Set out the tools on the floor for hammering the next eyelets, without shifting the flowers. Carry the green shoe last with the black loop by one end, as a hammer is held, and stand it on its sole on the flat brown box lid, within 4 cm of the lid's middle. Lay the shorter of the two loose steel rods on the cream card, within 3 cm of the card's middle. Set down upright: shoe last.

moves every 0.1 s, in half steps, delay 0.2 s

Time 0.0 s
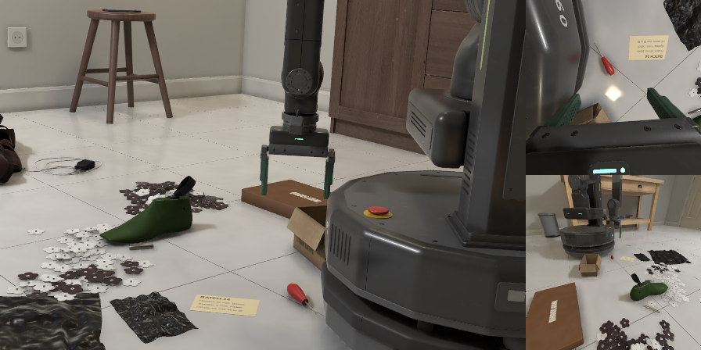C515 R520603602500600500400500504110e507454587

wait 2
R500502500
R500512500e500514500
R500524500e500524500
R501526501e501526501
R500516500e501518501
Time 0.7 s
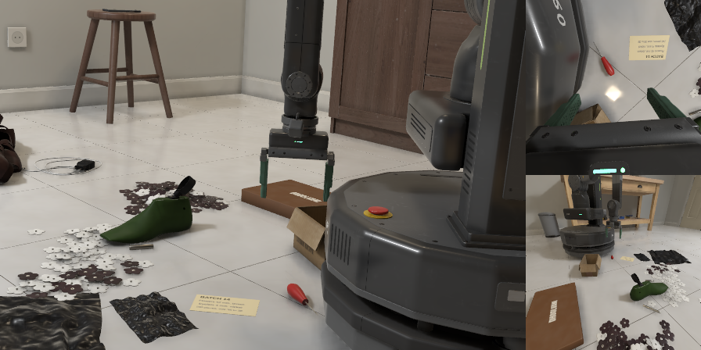C515 R520606602500600500400500504110e506457587

hold
hold
hold
hold
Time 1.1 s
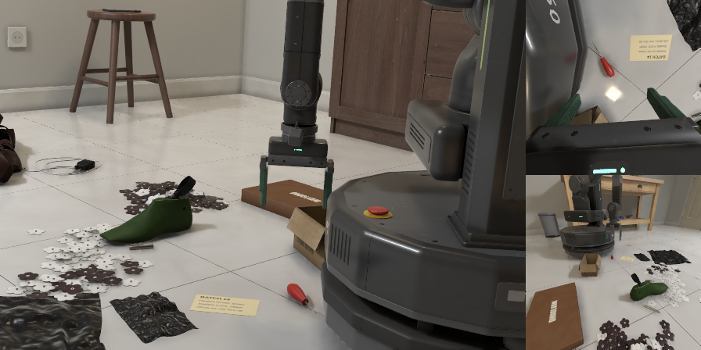C515 R520608602500600500400500504110e507459587

hold
hold
hold
hold
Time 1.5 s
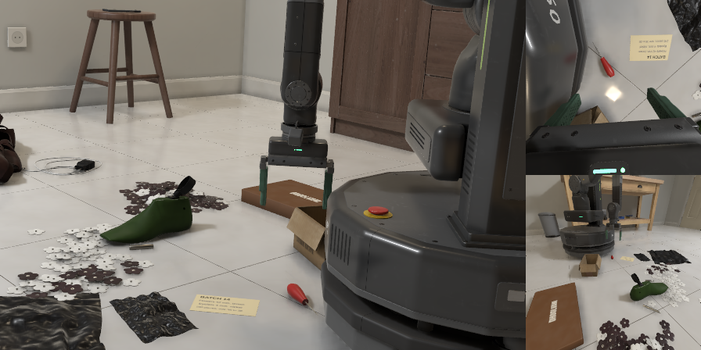C515 R520608602500600500400500504110e507459587

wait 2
R491500517499510501474
R481502538500522503500
R469504558499532504500
R461506574497540506500
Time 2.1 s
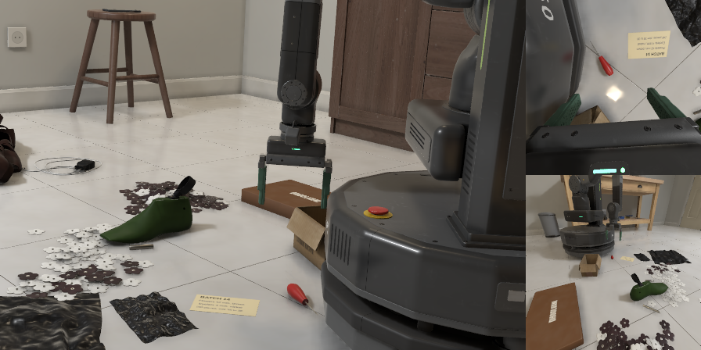C515 R518608606499600500401499512100e507459591

R452506586494546508500
R448506593491550508500
R445506598490550510500
R443506600490546513500
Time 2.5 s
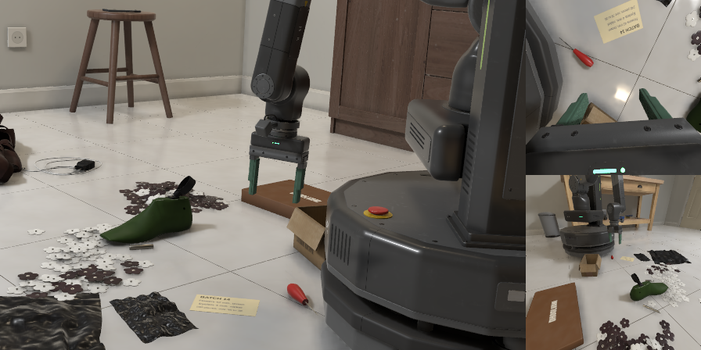C515 R508610625493600496411496545084e511459611

R443506600487544515500
R443508600486542517500
R442508598484540518500
R442506595486536520500
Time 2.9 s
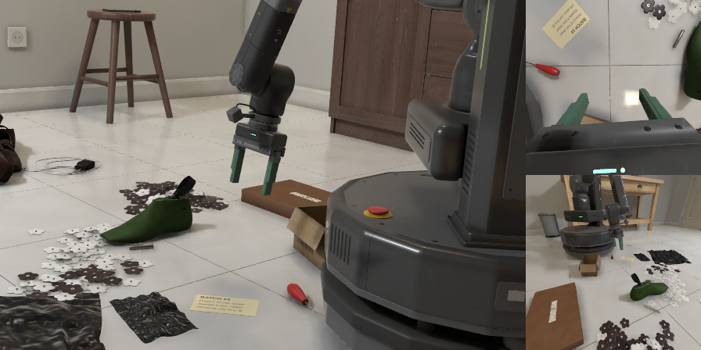C515 R495611647481598491432493573084e517464630

R442506595486532522500
R442508598484530524500
R441508600484528527500
R441508597484526529500
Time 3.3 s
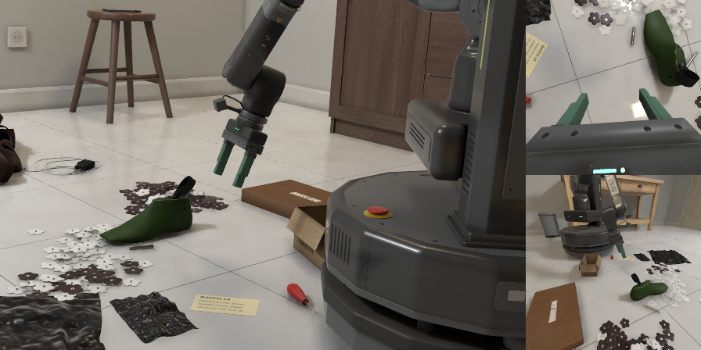C515 R482613669463592486455495589084e523473646

R446508588487522530500
R454508579490516527500
R462506562493512521500
R474504542496508515500
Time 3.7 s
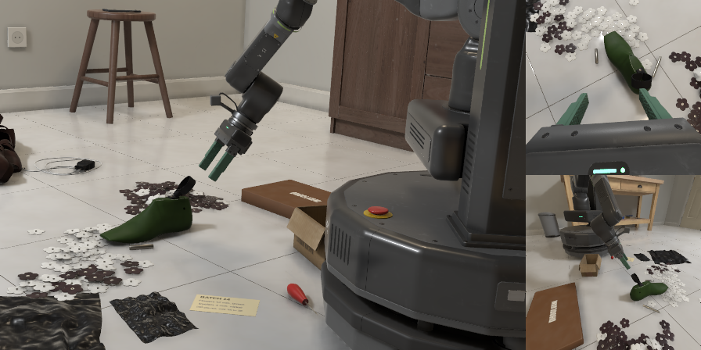C515 R470616689442580485471497596084e529487658

R487502521498504510500
R496500507
hold
hold
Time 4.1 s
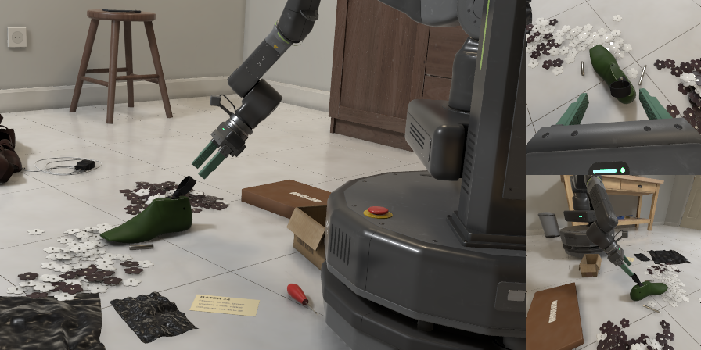C515 R466617695436575485475498597084e531492661

hold
hold
R500496497
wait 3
R491514503
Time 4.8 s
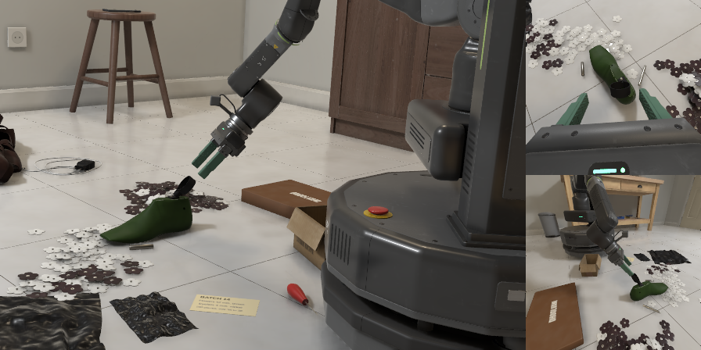C515 R466616694436575485475498597084e531492661

R479534507500500500482
R465550507
R456552509
R460544508
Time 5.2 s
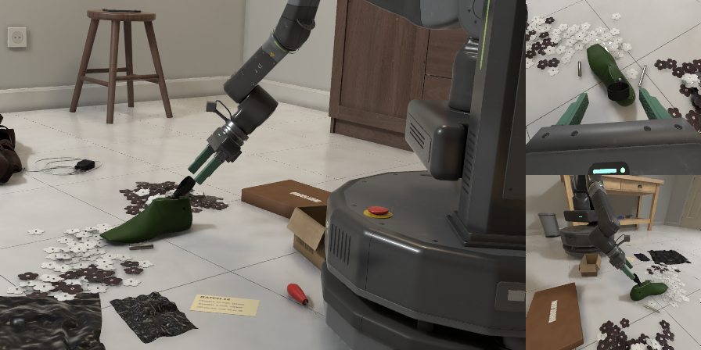C515 R461623696436575485475498597074e529501660

R472528505
R486512503
R496502501
hold
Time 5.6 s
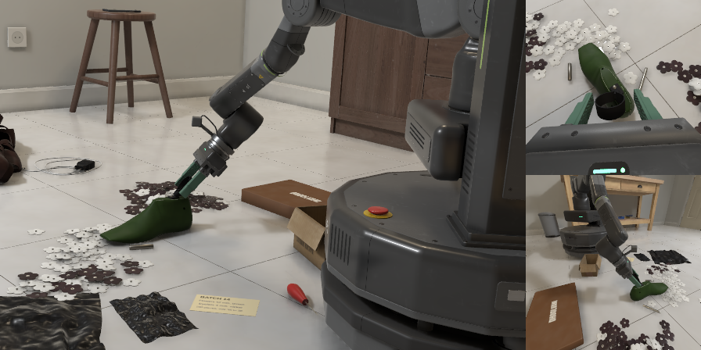C515 R455631697436575485475498597066e527512658

R500498500
R500498500500500500496
hold
hold
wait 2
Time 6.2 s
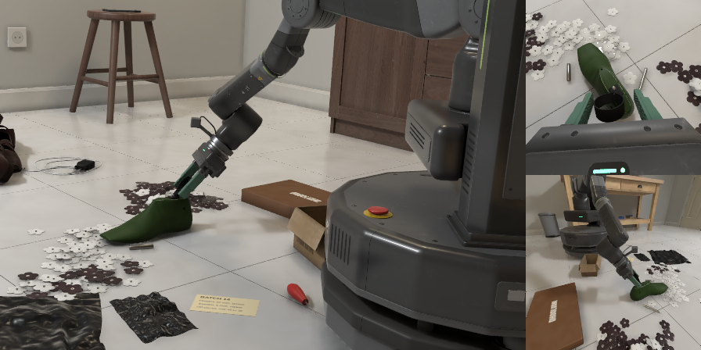C515 R455631697436575485475498597066e527513658

R501498499500500500496
hold
R500496500501500501496
hold
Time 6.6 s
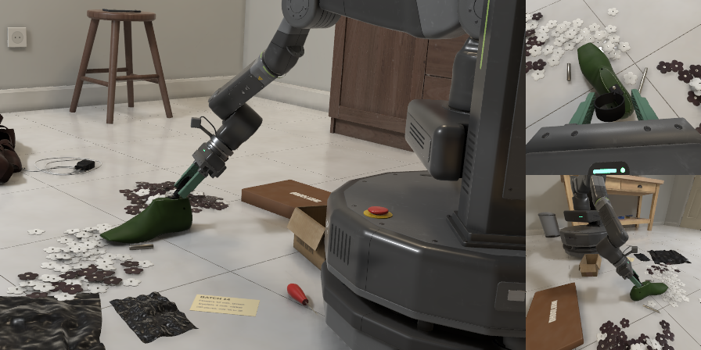C515 R455631697436575485475498597058e527513658

R500498500500500500496
hold
R500498500500500500496
hold
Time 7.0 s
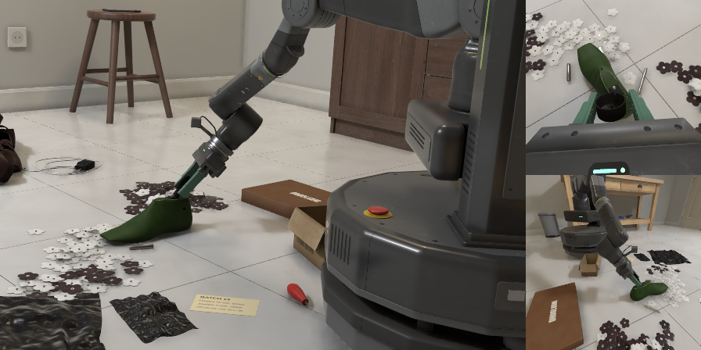C515 R455631697436575485475498597050e527513658

R500498500500500500496
hold
R500498500500500500496
hold
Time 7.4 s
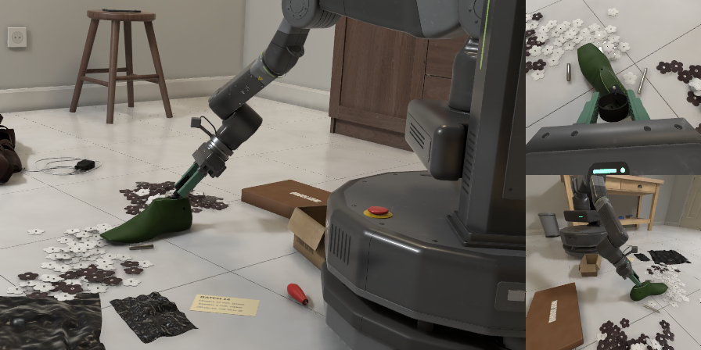C515 R455631697436575485475498597043e527513658

R500498500500502500496
R501498499
R509498497500502500505
R517498497500502500500
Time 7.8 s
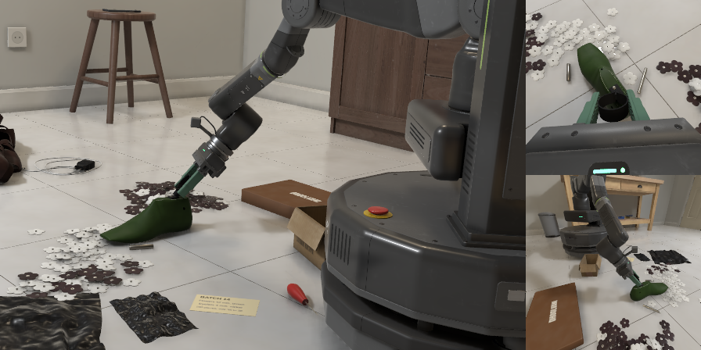C515 R455631697436575486475498597043e527512658

R527498493500506500500
R534498489501512499500
R538498485501516499500
R538498482500516497500
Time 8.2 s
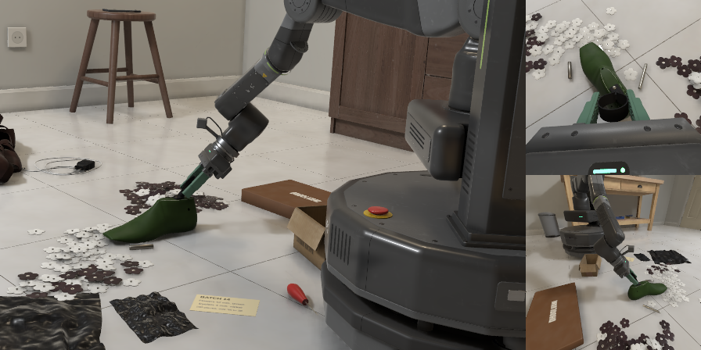C515 R459631696435575488480498598042e528510659

R537498481500516497500
R536498482500516497500
R531498486500512497500
R527498491500508500500
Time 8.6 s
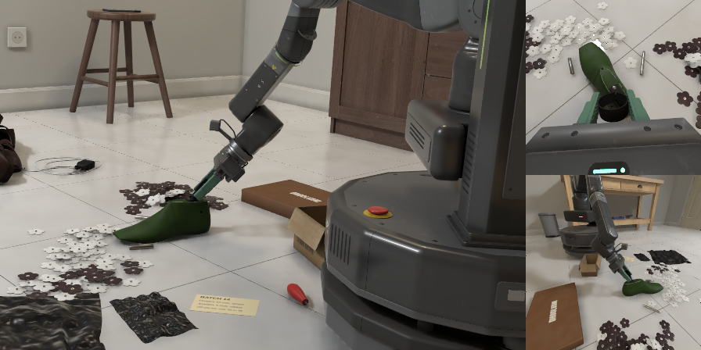C515 R468631692434575498495498600042e529500661

R523498492500504500500
R516498496500502500528
R507498499
hold
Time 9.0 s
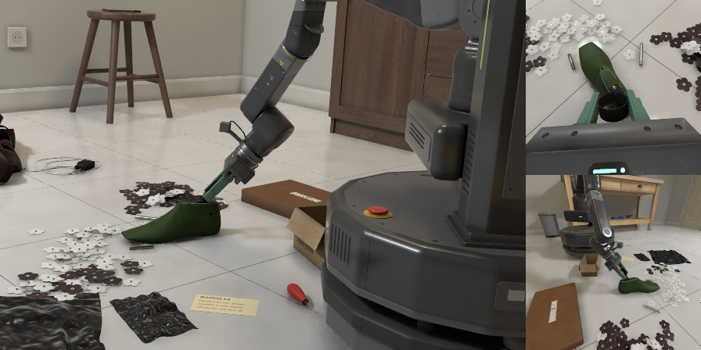C515 R473631690434575501499498600042e531498662

hold
hold
hold
hold
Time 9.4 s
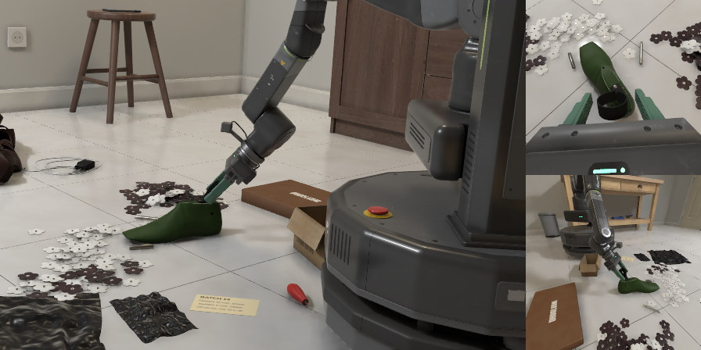C515 R473631690434575501499498600070e531498662

hold
R518496496500500500524
R538494494500498500500
R548492501499484501500
R545492509497468503500
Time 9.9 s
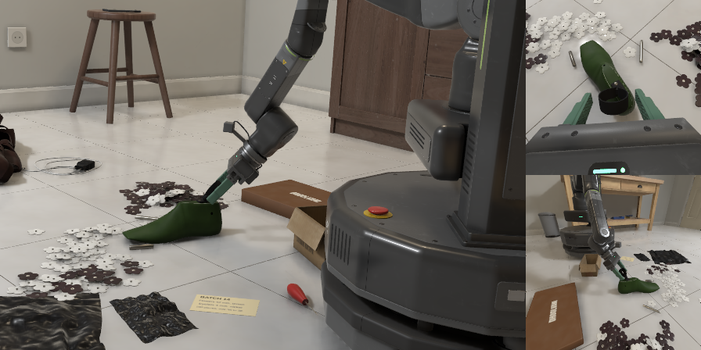C515 R476631690434575501499498600070e532497663

R535492522497462506500
R521492530497460506500
R514492534496460504500
R512494536497462503500
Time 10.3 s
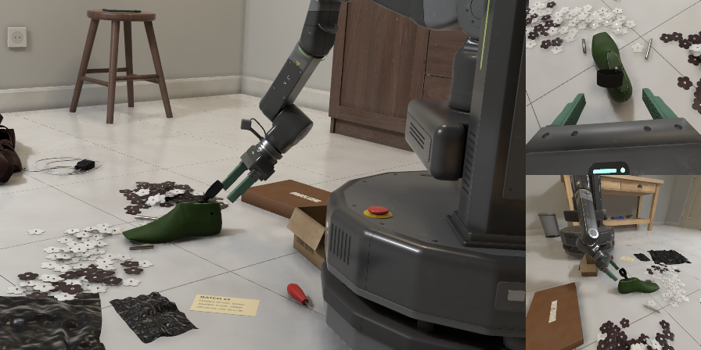C515 R484629693434573484476499597094e539498668

R512494533497470503500
R511494526499480501500
R505496514500490503500
hold
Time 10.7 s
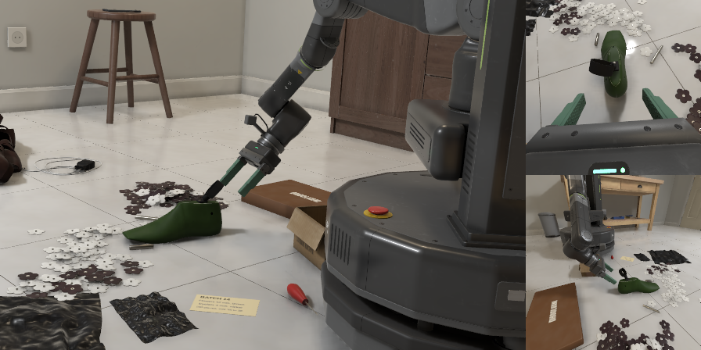C515 R487628701439571465450501587094e544509672

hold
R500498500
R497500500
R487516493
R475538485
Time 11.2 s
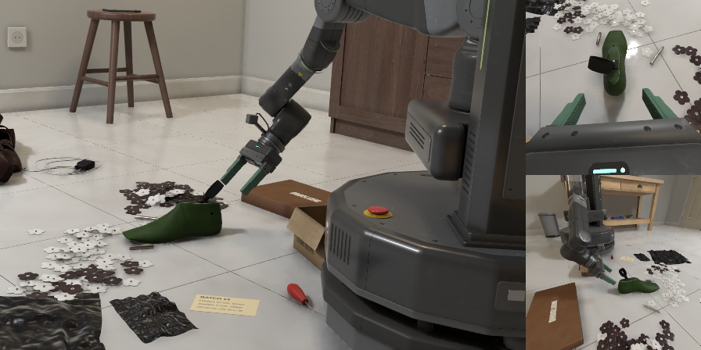C515 R487628702439570464449500586094e544510672

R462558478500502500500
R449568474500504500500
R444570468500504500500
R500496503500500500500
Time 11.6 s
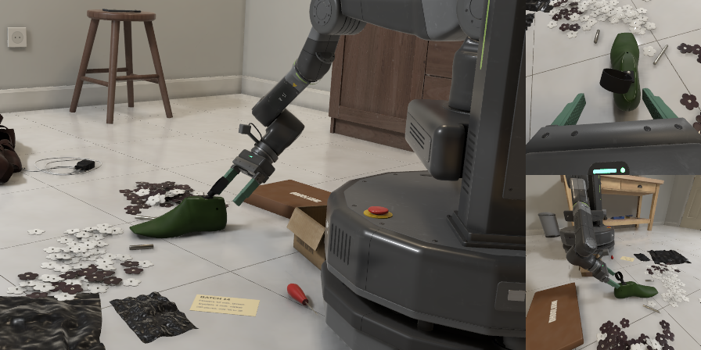C515 R481638698439571464450500587095e540521669

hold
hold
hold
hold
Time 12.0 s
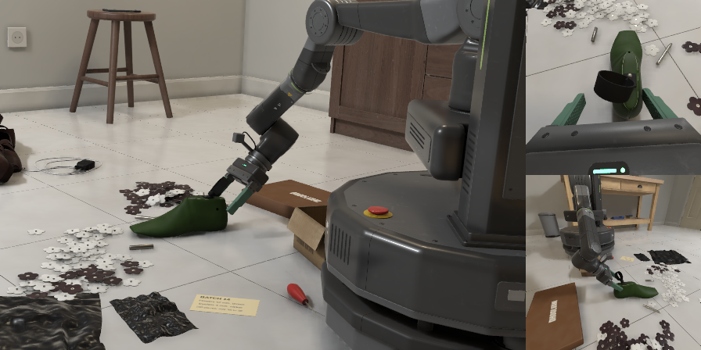C515 R480639698439571465450500587094e540522669

R504508516500508500500
R504524527500514500500
R486542517500514500500
R466552499500514500500
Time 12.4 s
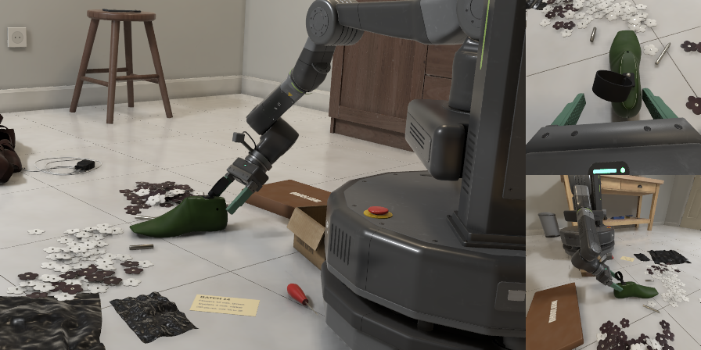C515 R480640699438571466452500588094e541522669

R463544491
R472528491
R485512493
hold
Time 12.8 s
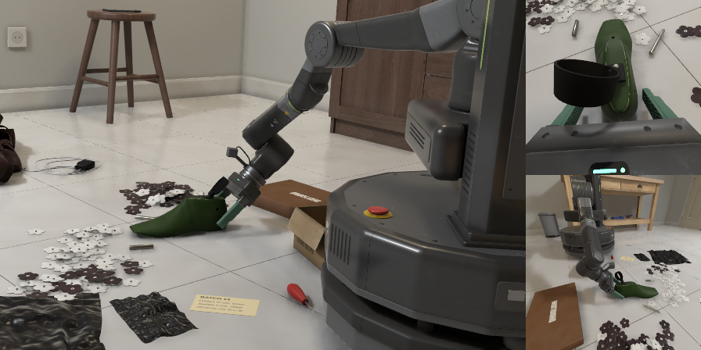C515 R474651701435571471460501592094e540537664

R500498500
hold
R500498500501500501460
R500498500501500501460
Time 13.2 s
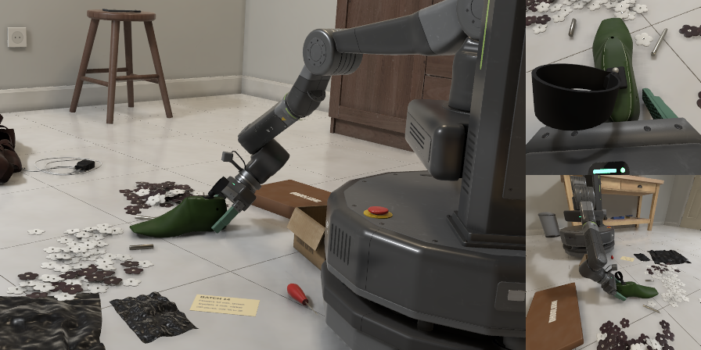C515 R473652700435571471460501592094e540538664

R500498500500500500460
R500498500500500500460
R500498500500500500460
R500498500500500500490
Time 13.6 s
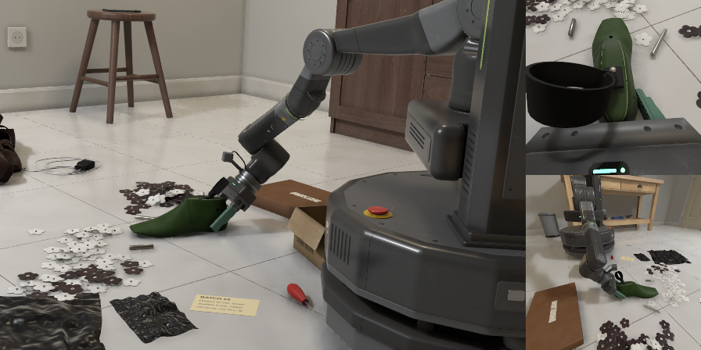C515 R473652700435570472460500592063e540538664

R500494500500500500490
R500478500500500500490
R500456500
R499426501501500501500
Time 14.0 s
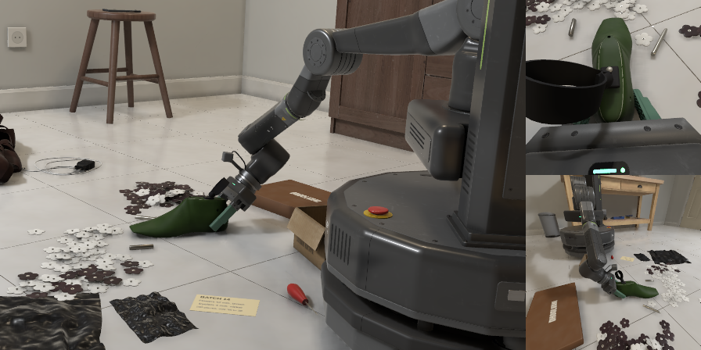C515 R473651700436571472460501592063e539536664

R499416501
R499438501
hold
hold
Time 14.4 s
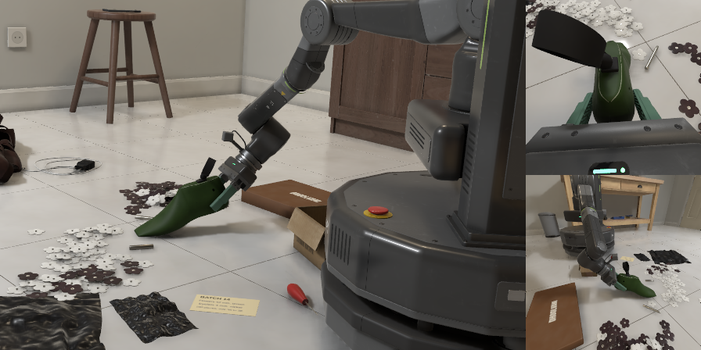C515 R472637700436571472460500592064e537519667

hold
R500494500
hold
hold
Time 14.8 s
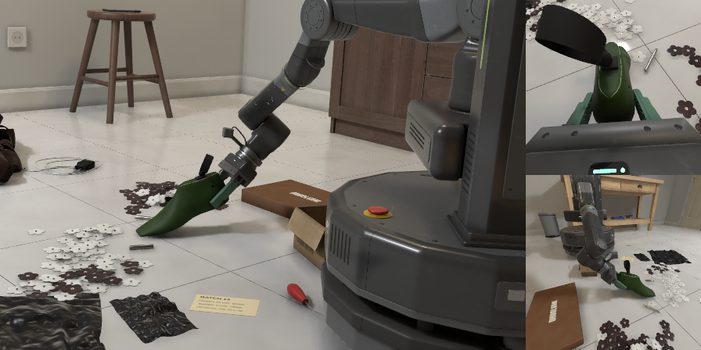C515 R472637700435571472460500592063e537519667

R492464497501500496500
R480434491504500487500
R466416488507500482500
R459416484510500479500
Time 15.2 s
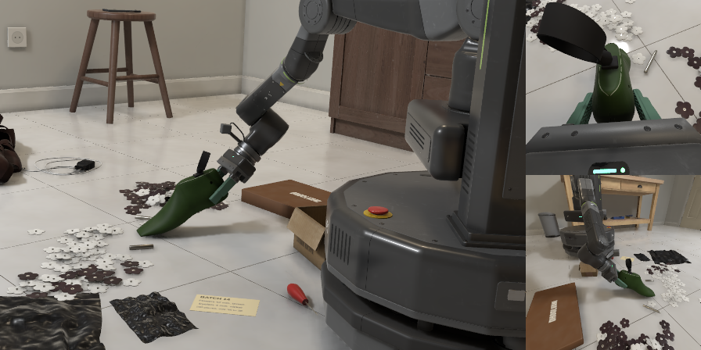C515 R470630699439575474461500592064e534510665

R449422479510500479500
R442434475509500480500
R442450475507500482500
R447460479507500485500
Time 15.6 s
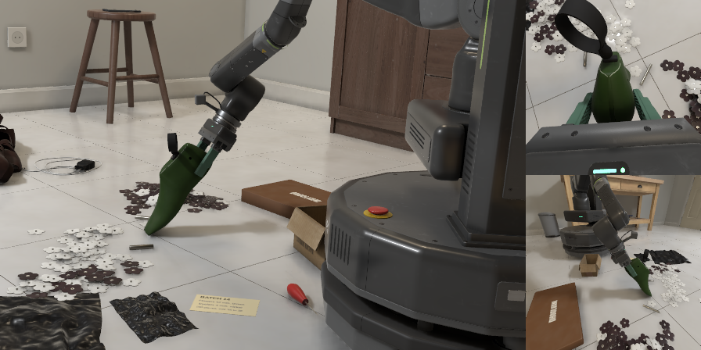C515 R460614695453586480461500592064e525494655

R454470481507500487500
R462472484506500489500
R473470490504500493500
R486466494501500496500
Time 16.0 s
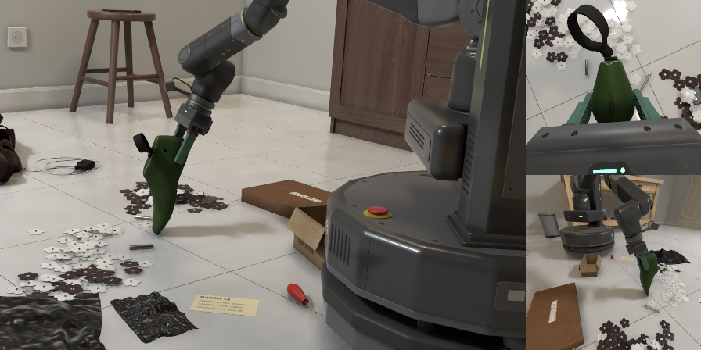C515 R449608690463592484461500592064e518493646

R493458496
R500446503501502501500
R514434520501508501500
R528430537499514501500
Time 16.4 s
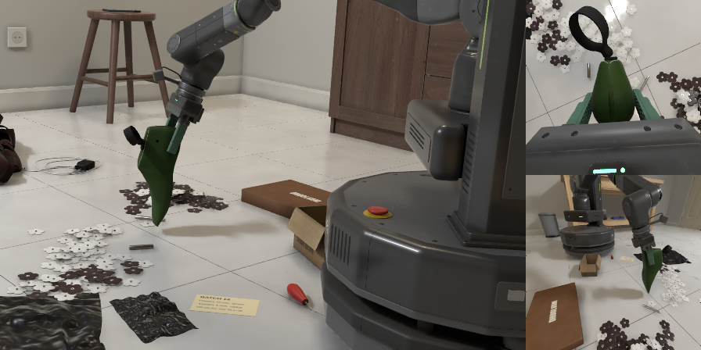C515 R447601690466593485461500592063e517490644

R544444557499518501500
R558466574501522501500
R565482582501526501500
R564490583500528500500
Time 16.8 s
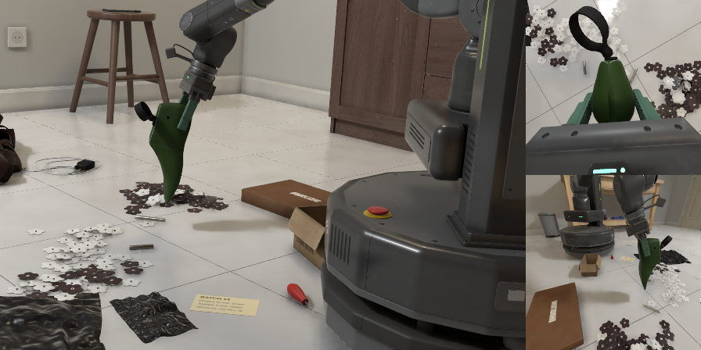C515 R457589702464593490474500597063e524478649

R564494583500530500500
R567496583499530501500
R565492584500530503500
R565494584501530501500
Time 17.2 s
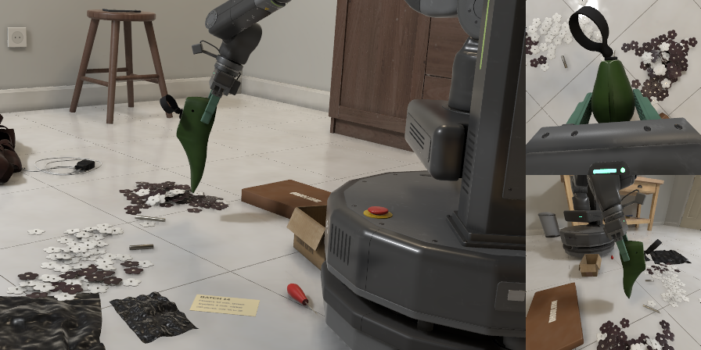C515 R471589721463593498497501600063e532478658

R564494583501530501500
R565494584501530501500
R564494583501530504500
R564494583504528510500
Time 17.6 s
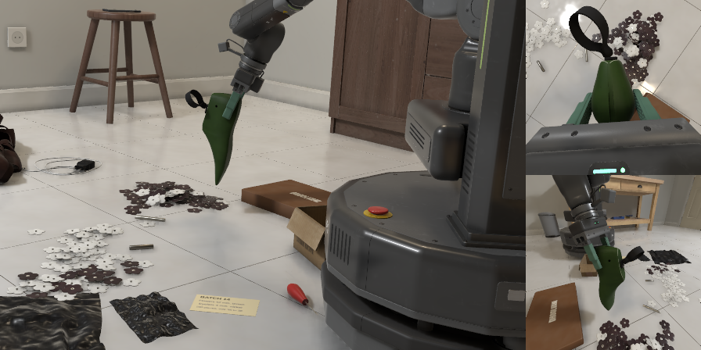C515 R484589737463593506517500599063e538480664

R564498583504524513500
R564506580503522511500
R557516573505518511500
R549524562507514510500
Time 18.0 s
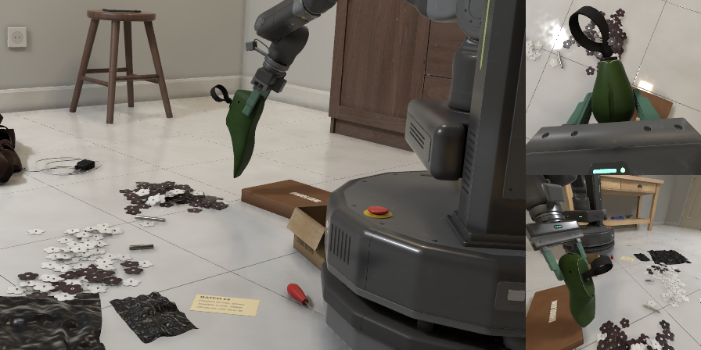C515 R499590759459589516539501592063e550488674

R533526543507508510500
R519522526505502511500
R511510511
hold
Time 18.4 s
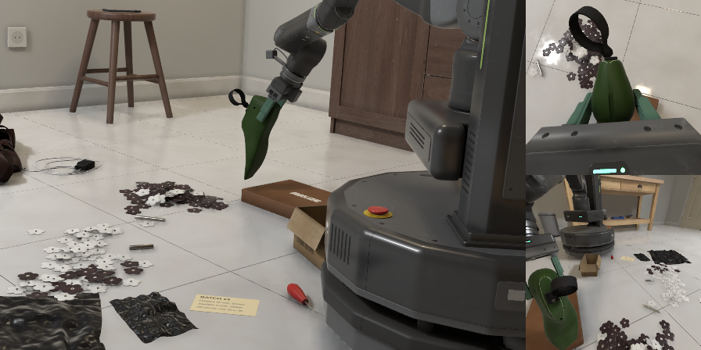C515 R507597769453585523545501589063e556497678

hold
R500494500
hold
R501494499503500503500
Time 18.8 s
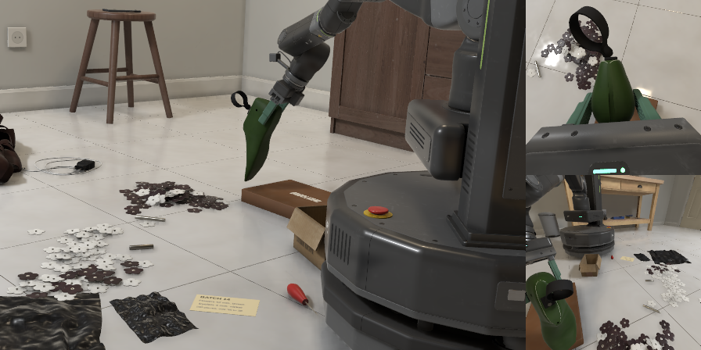C515 R508597769453585523545501589063e556498679

R509496494
R519500490504500504500
R526504486504500507500
R533506485504500510500
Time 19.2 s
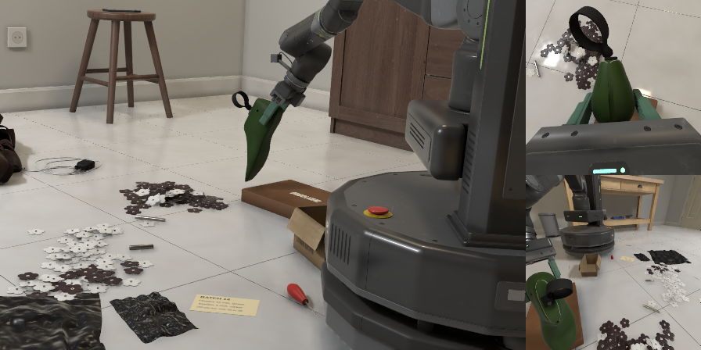C515 R509598768451584525545500589063e557495679

R536506482505500511500
R539510479507500513500
R541508479507500513500
R541510479504500510500
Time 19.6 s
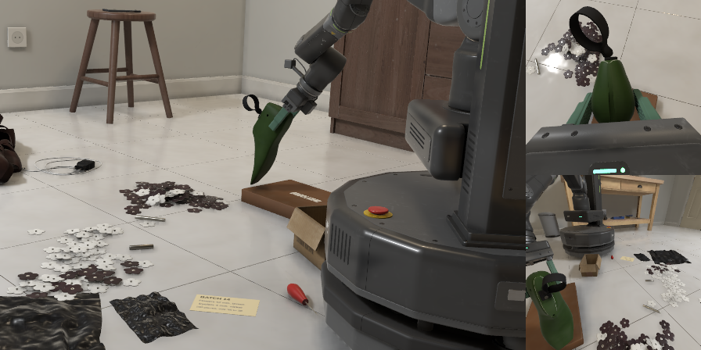C515 R517601765445579528545499589063e563490681

R539510479504500507500
R539514479
R546520475501500504500
R558536468500500503500
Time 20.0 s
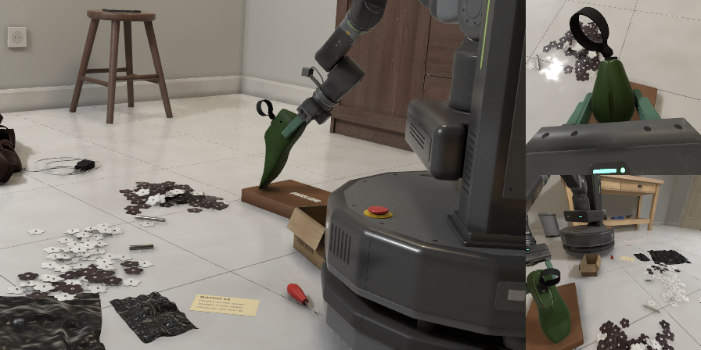C515 R525604760441574531545499589063e570487683

R564548463501500501500
R564558463503500503500
R559568466501500504500
R553574468501500504500
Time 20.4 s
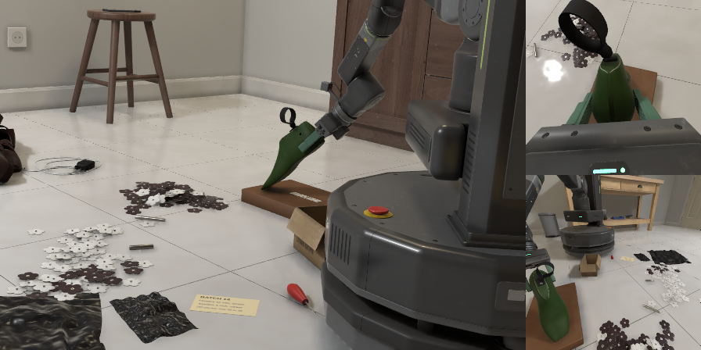C515 R539615753439572532545498589064e579491686

R541574474
R534574481500500503500
R523566486
R516556490500500500500
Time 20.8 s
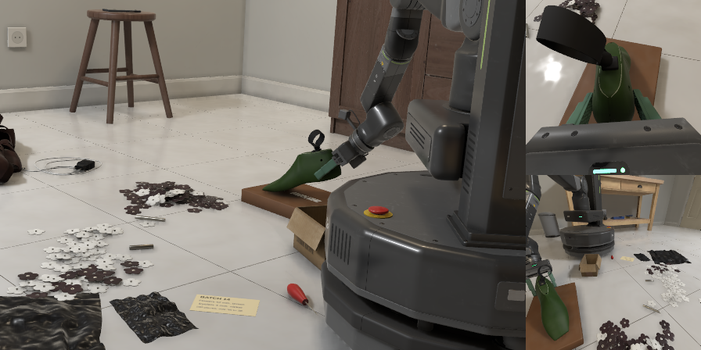C515 R548632748437570533546499589064e587505689

R509540494
R504528496500502497518
R501512499
hold
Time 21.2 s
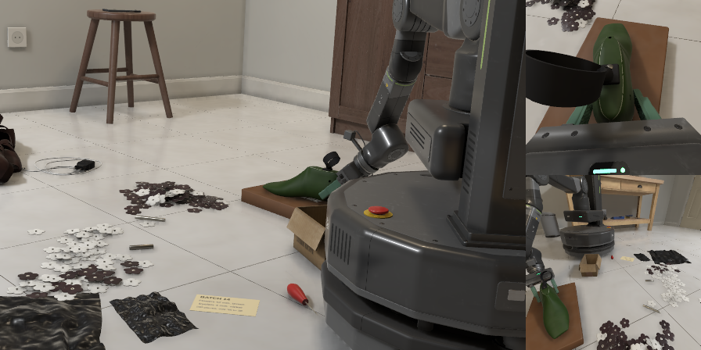C515 R551642746438570534546499589064e589514689

hold
hold
hold
R514480492
R533460482
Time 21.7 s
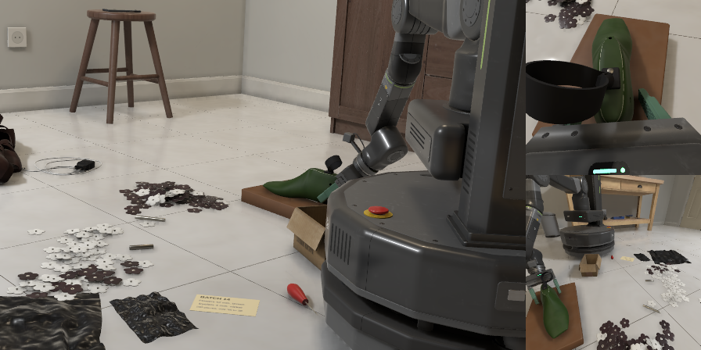C515 R551643746438571534546498589082e588514689

R546434475500496500500
R549414472500494500500
R534392481499492499500
R509382486499488496500
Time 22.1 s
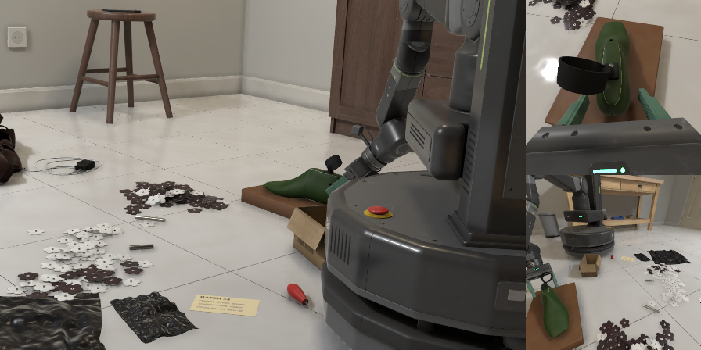C515 R558632742438571533545498589082e595499689

R478388480499486496500
R448406464499484496460
R420444446499482496460
R402482436499482496460
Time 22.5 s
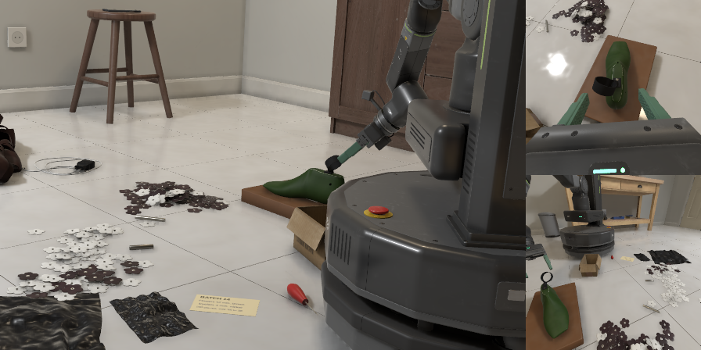C515 R558608738437573527537498593082e592476684

R395504432499482496500
R394510430499482496460
R394512430499480496478
R394512430499480496500
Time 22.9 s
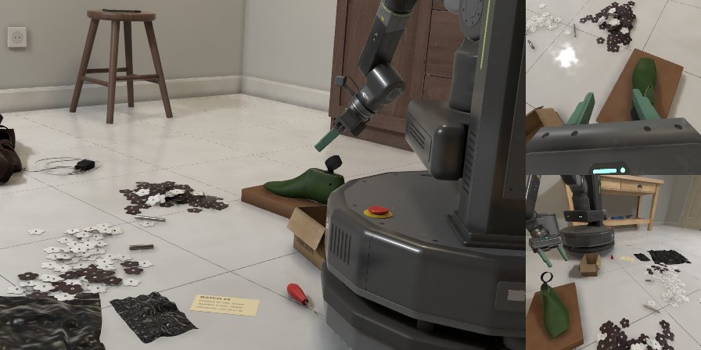C515 R536605723437575518524497597043e575472680

R394512430500480497500
R396512431501480496500
R396512431500480494500
R395512432499480496500
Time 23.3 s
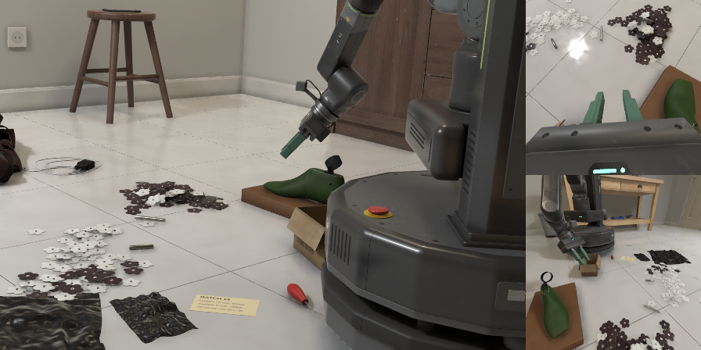C515 R512608708437577508509497600030e556473673

R396514431499482496500
R396516431499482496500
R398522432499480496500
R401532435499482496500
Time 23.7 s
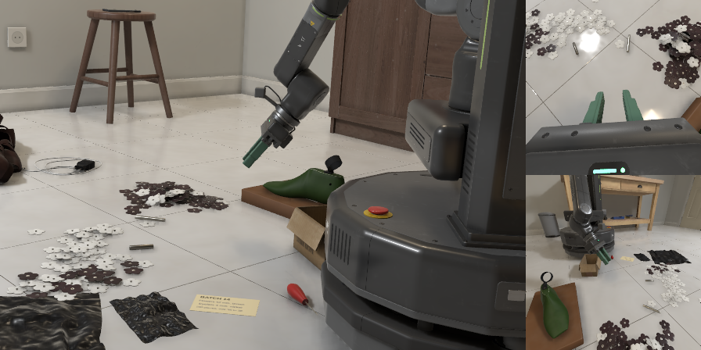C515 R489611692440580498494498600030e537477662

R402542436500484497500
R406552438501484496500
R412562441501484496500
R416568445500486497500
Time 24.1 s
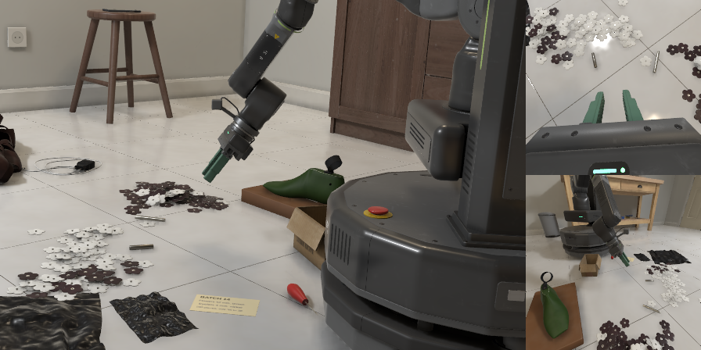C515 R467620678444582490480499598030e522488650

R426574449499488499500
R436572457499490499500
R450558468501494499500
R465540478
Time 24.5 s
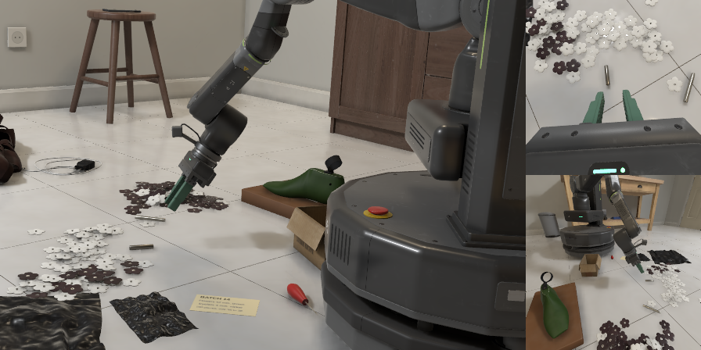C515 R449636666448584483470500595030e512508640

R485518490
R497504497
hold
hold
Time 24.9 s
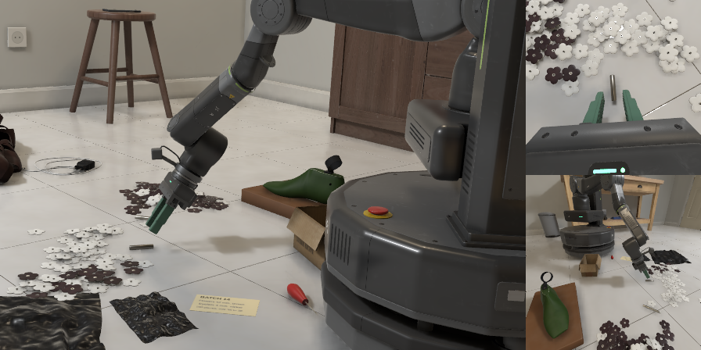C515 R443644661449584483468500595030e510515637

R500498500
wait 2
R500498503
hold
R500498500
hold
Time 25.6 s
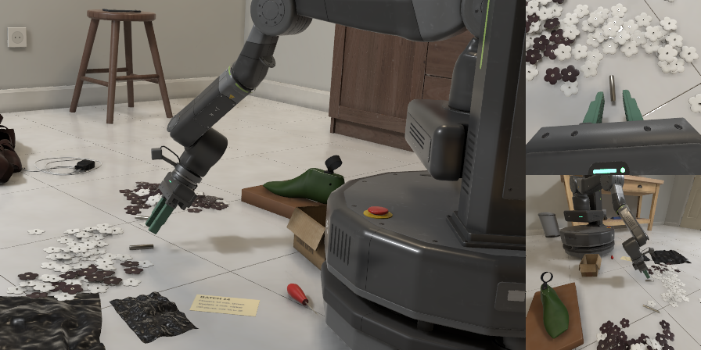C515 R442644662448584483468500595030e510516637

hold
R494512494
R489528491499498501500
R483538488
R478536491500500500500
R482528493
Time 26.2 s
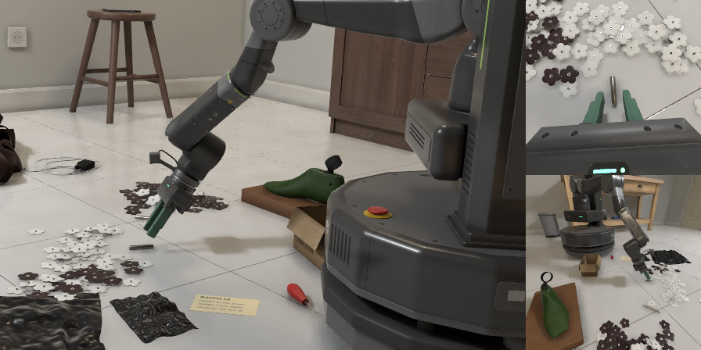C515 R441647661448584482467500595030e510520636

R489518494
R496508499
R499500501
hold
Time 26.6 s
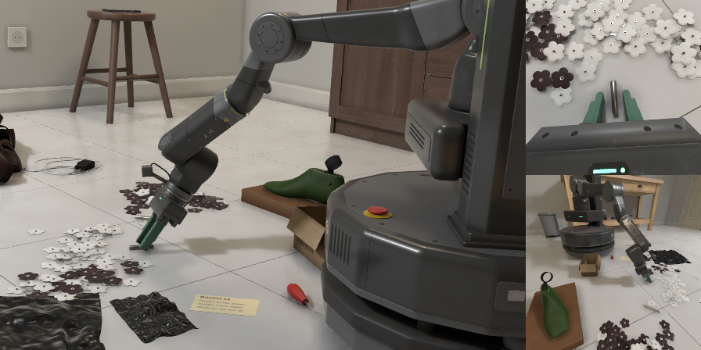C515 R437654659449584482467500594030e510530633

hold
R500500500
R500502500500500500470
hold
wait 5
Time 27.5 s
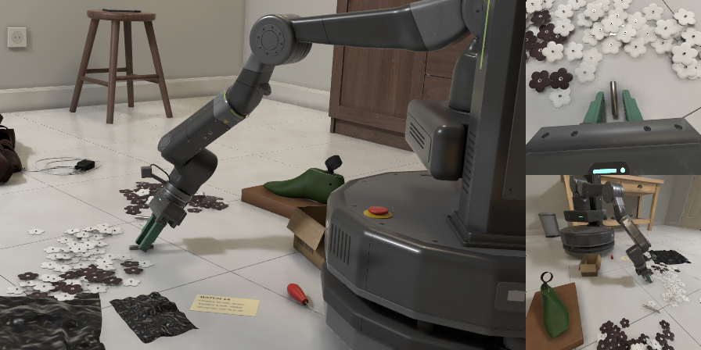C515 R437654659448584482467500595020e511530633

hold
R500498497
R501478496
R504452493500498500500
R519434473500490500500
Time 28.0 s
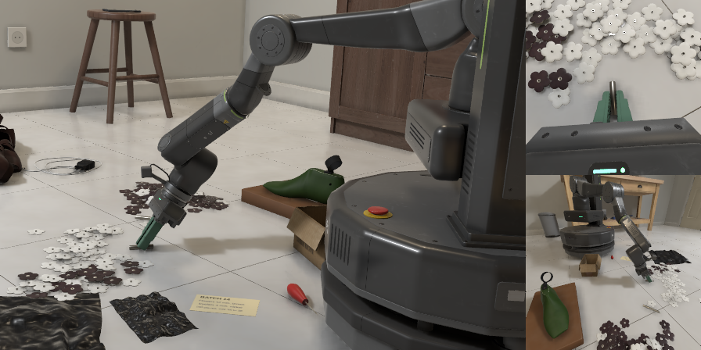C515 R437654659449584482467500594009e510528633

R538438447500482500500
R551460429500478500500
R561484416499474499500
R565496409499472499500
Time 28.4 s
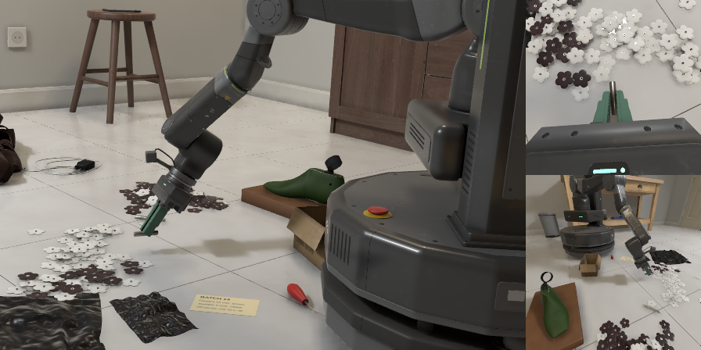C515 R441643653450584479461500592009e508513633

R564496408499470501500
R565498409499468501500
R568500409499468499500
R565498409499468499500
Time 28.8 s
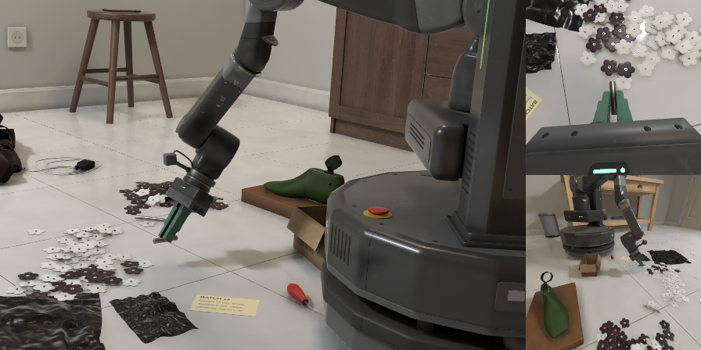C515 R457640632456584468441500580009e506501629

R565498409500468500500
R566500410500468500500
R566500410500470500500
R565502412497474500500
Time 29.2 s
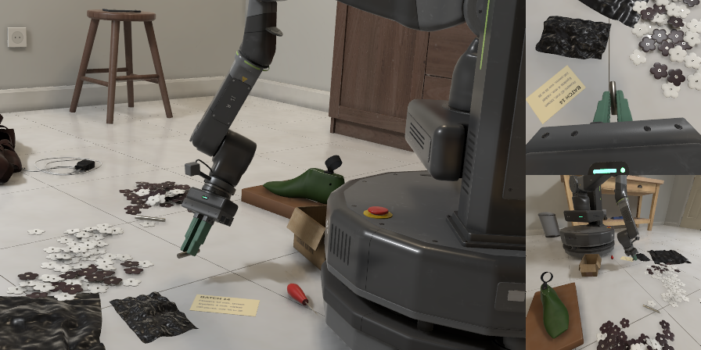C515 R472640612465584458423500564009e504498623

R562510415497476500500
R551536431500480500500
R535558452500488500500
R519556476499494499500
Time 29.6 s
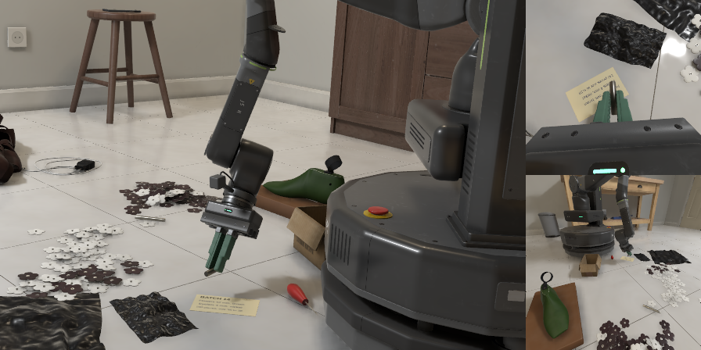C515 R484642595473584452413500549009e501498617

R506542494
R500522500
hold
hold
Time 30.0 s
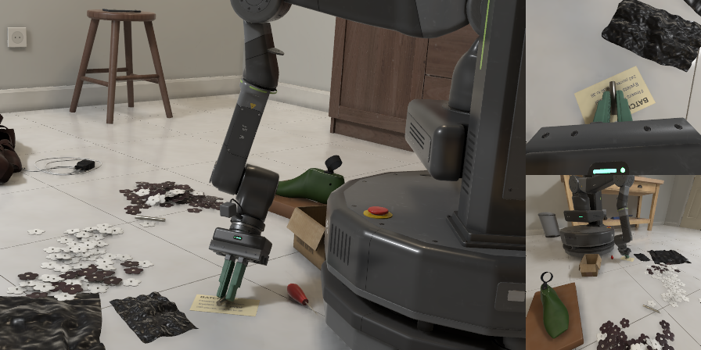C515 R489653588477584451410501544009e500509613

R500498500500500500521
hold
hold
hold
R500496500
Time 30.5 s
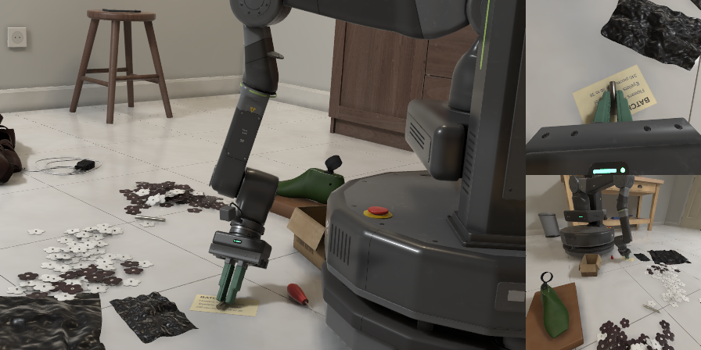C515 R489654588477584451410501544026e500510613

R500480500
R500460500500500503540
R500436500500500503540
R500420500500500500533
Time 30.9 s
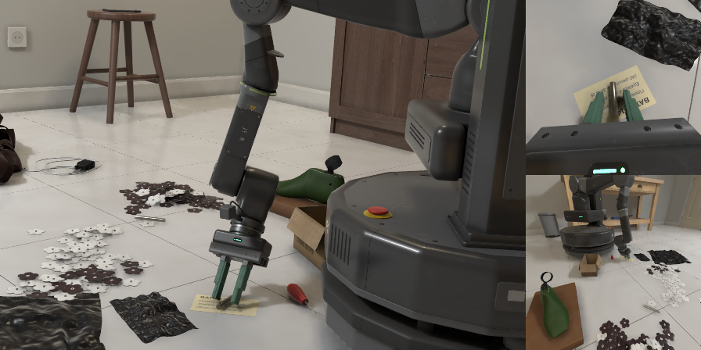C515 R489651588476584451410500544041e500506614

R500414500
R500418500
R500434500
R501454499
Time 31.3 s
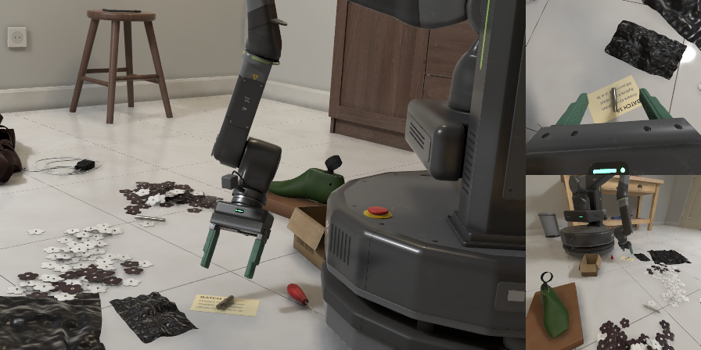C515 R489636588476584451410500544085e501492613

R501476499
R500492500
hold
hold
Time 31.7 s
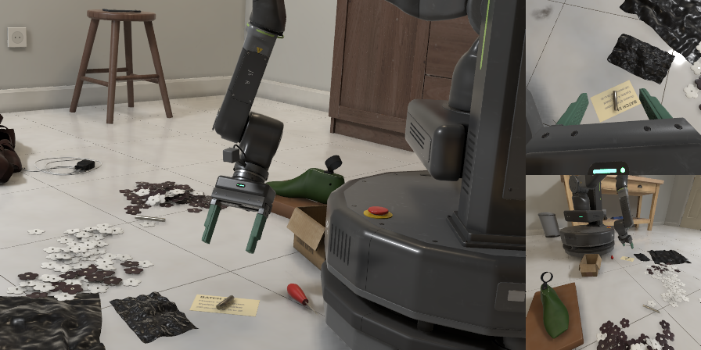C515 R489625588476584451410500544085e503482612

hold
hold
hold
hold
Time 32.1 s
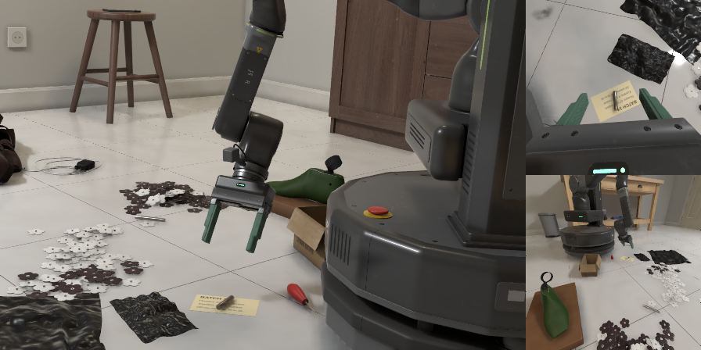C515 R489625588476584451410500544085e503482612

hold
hold
hold
hold
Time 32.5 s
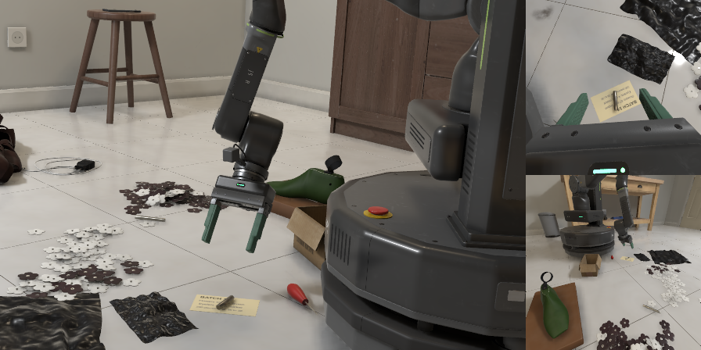C515 R489625588476584451410500544085e503482612

done
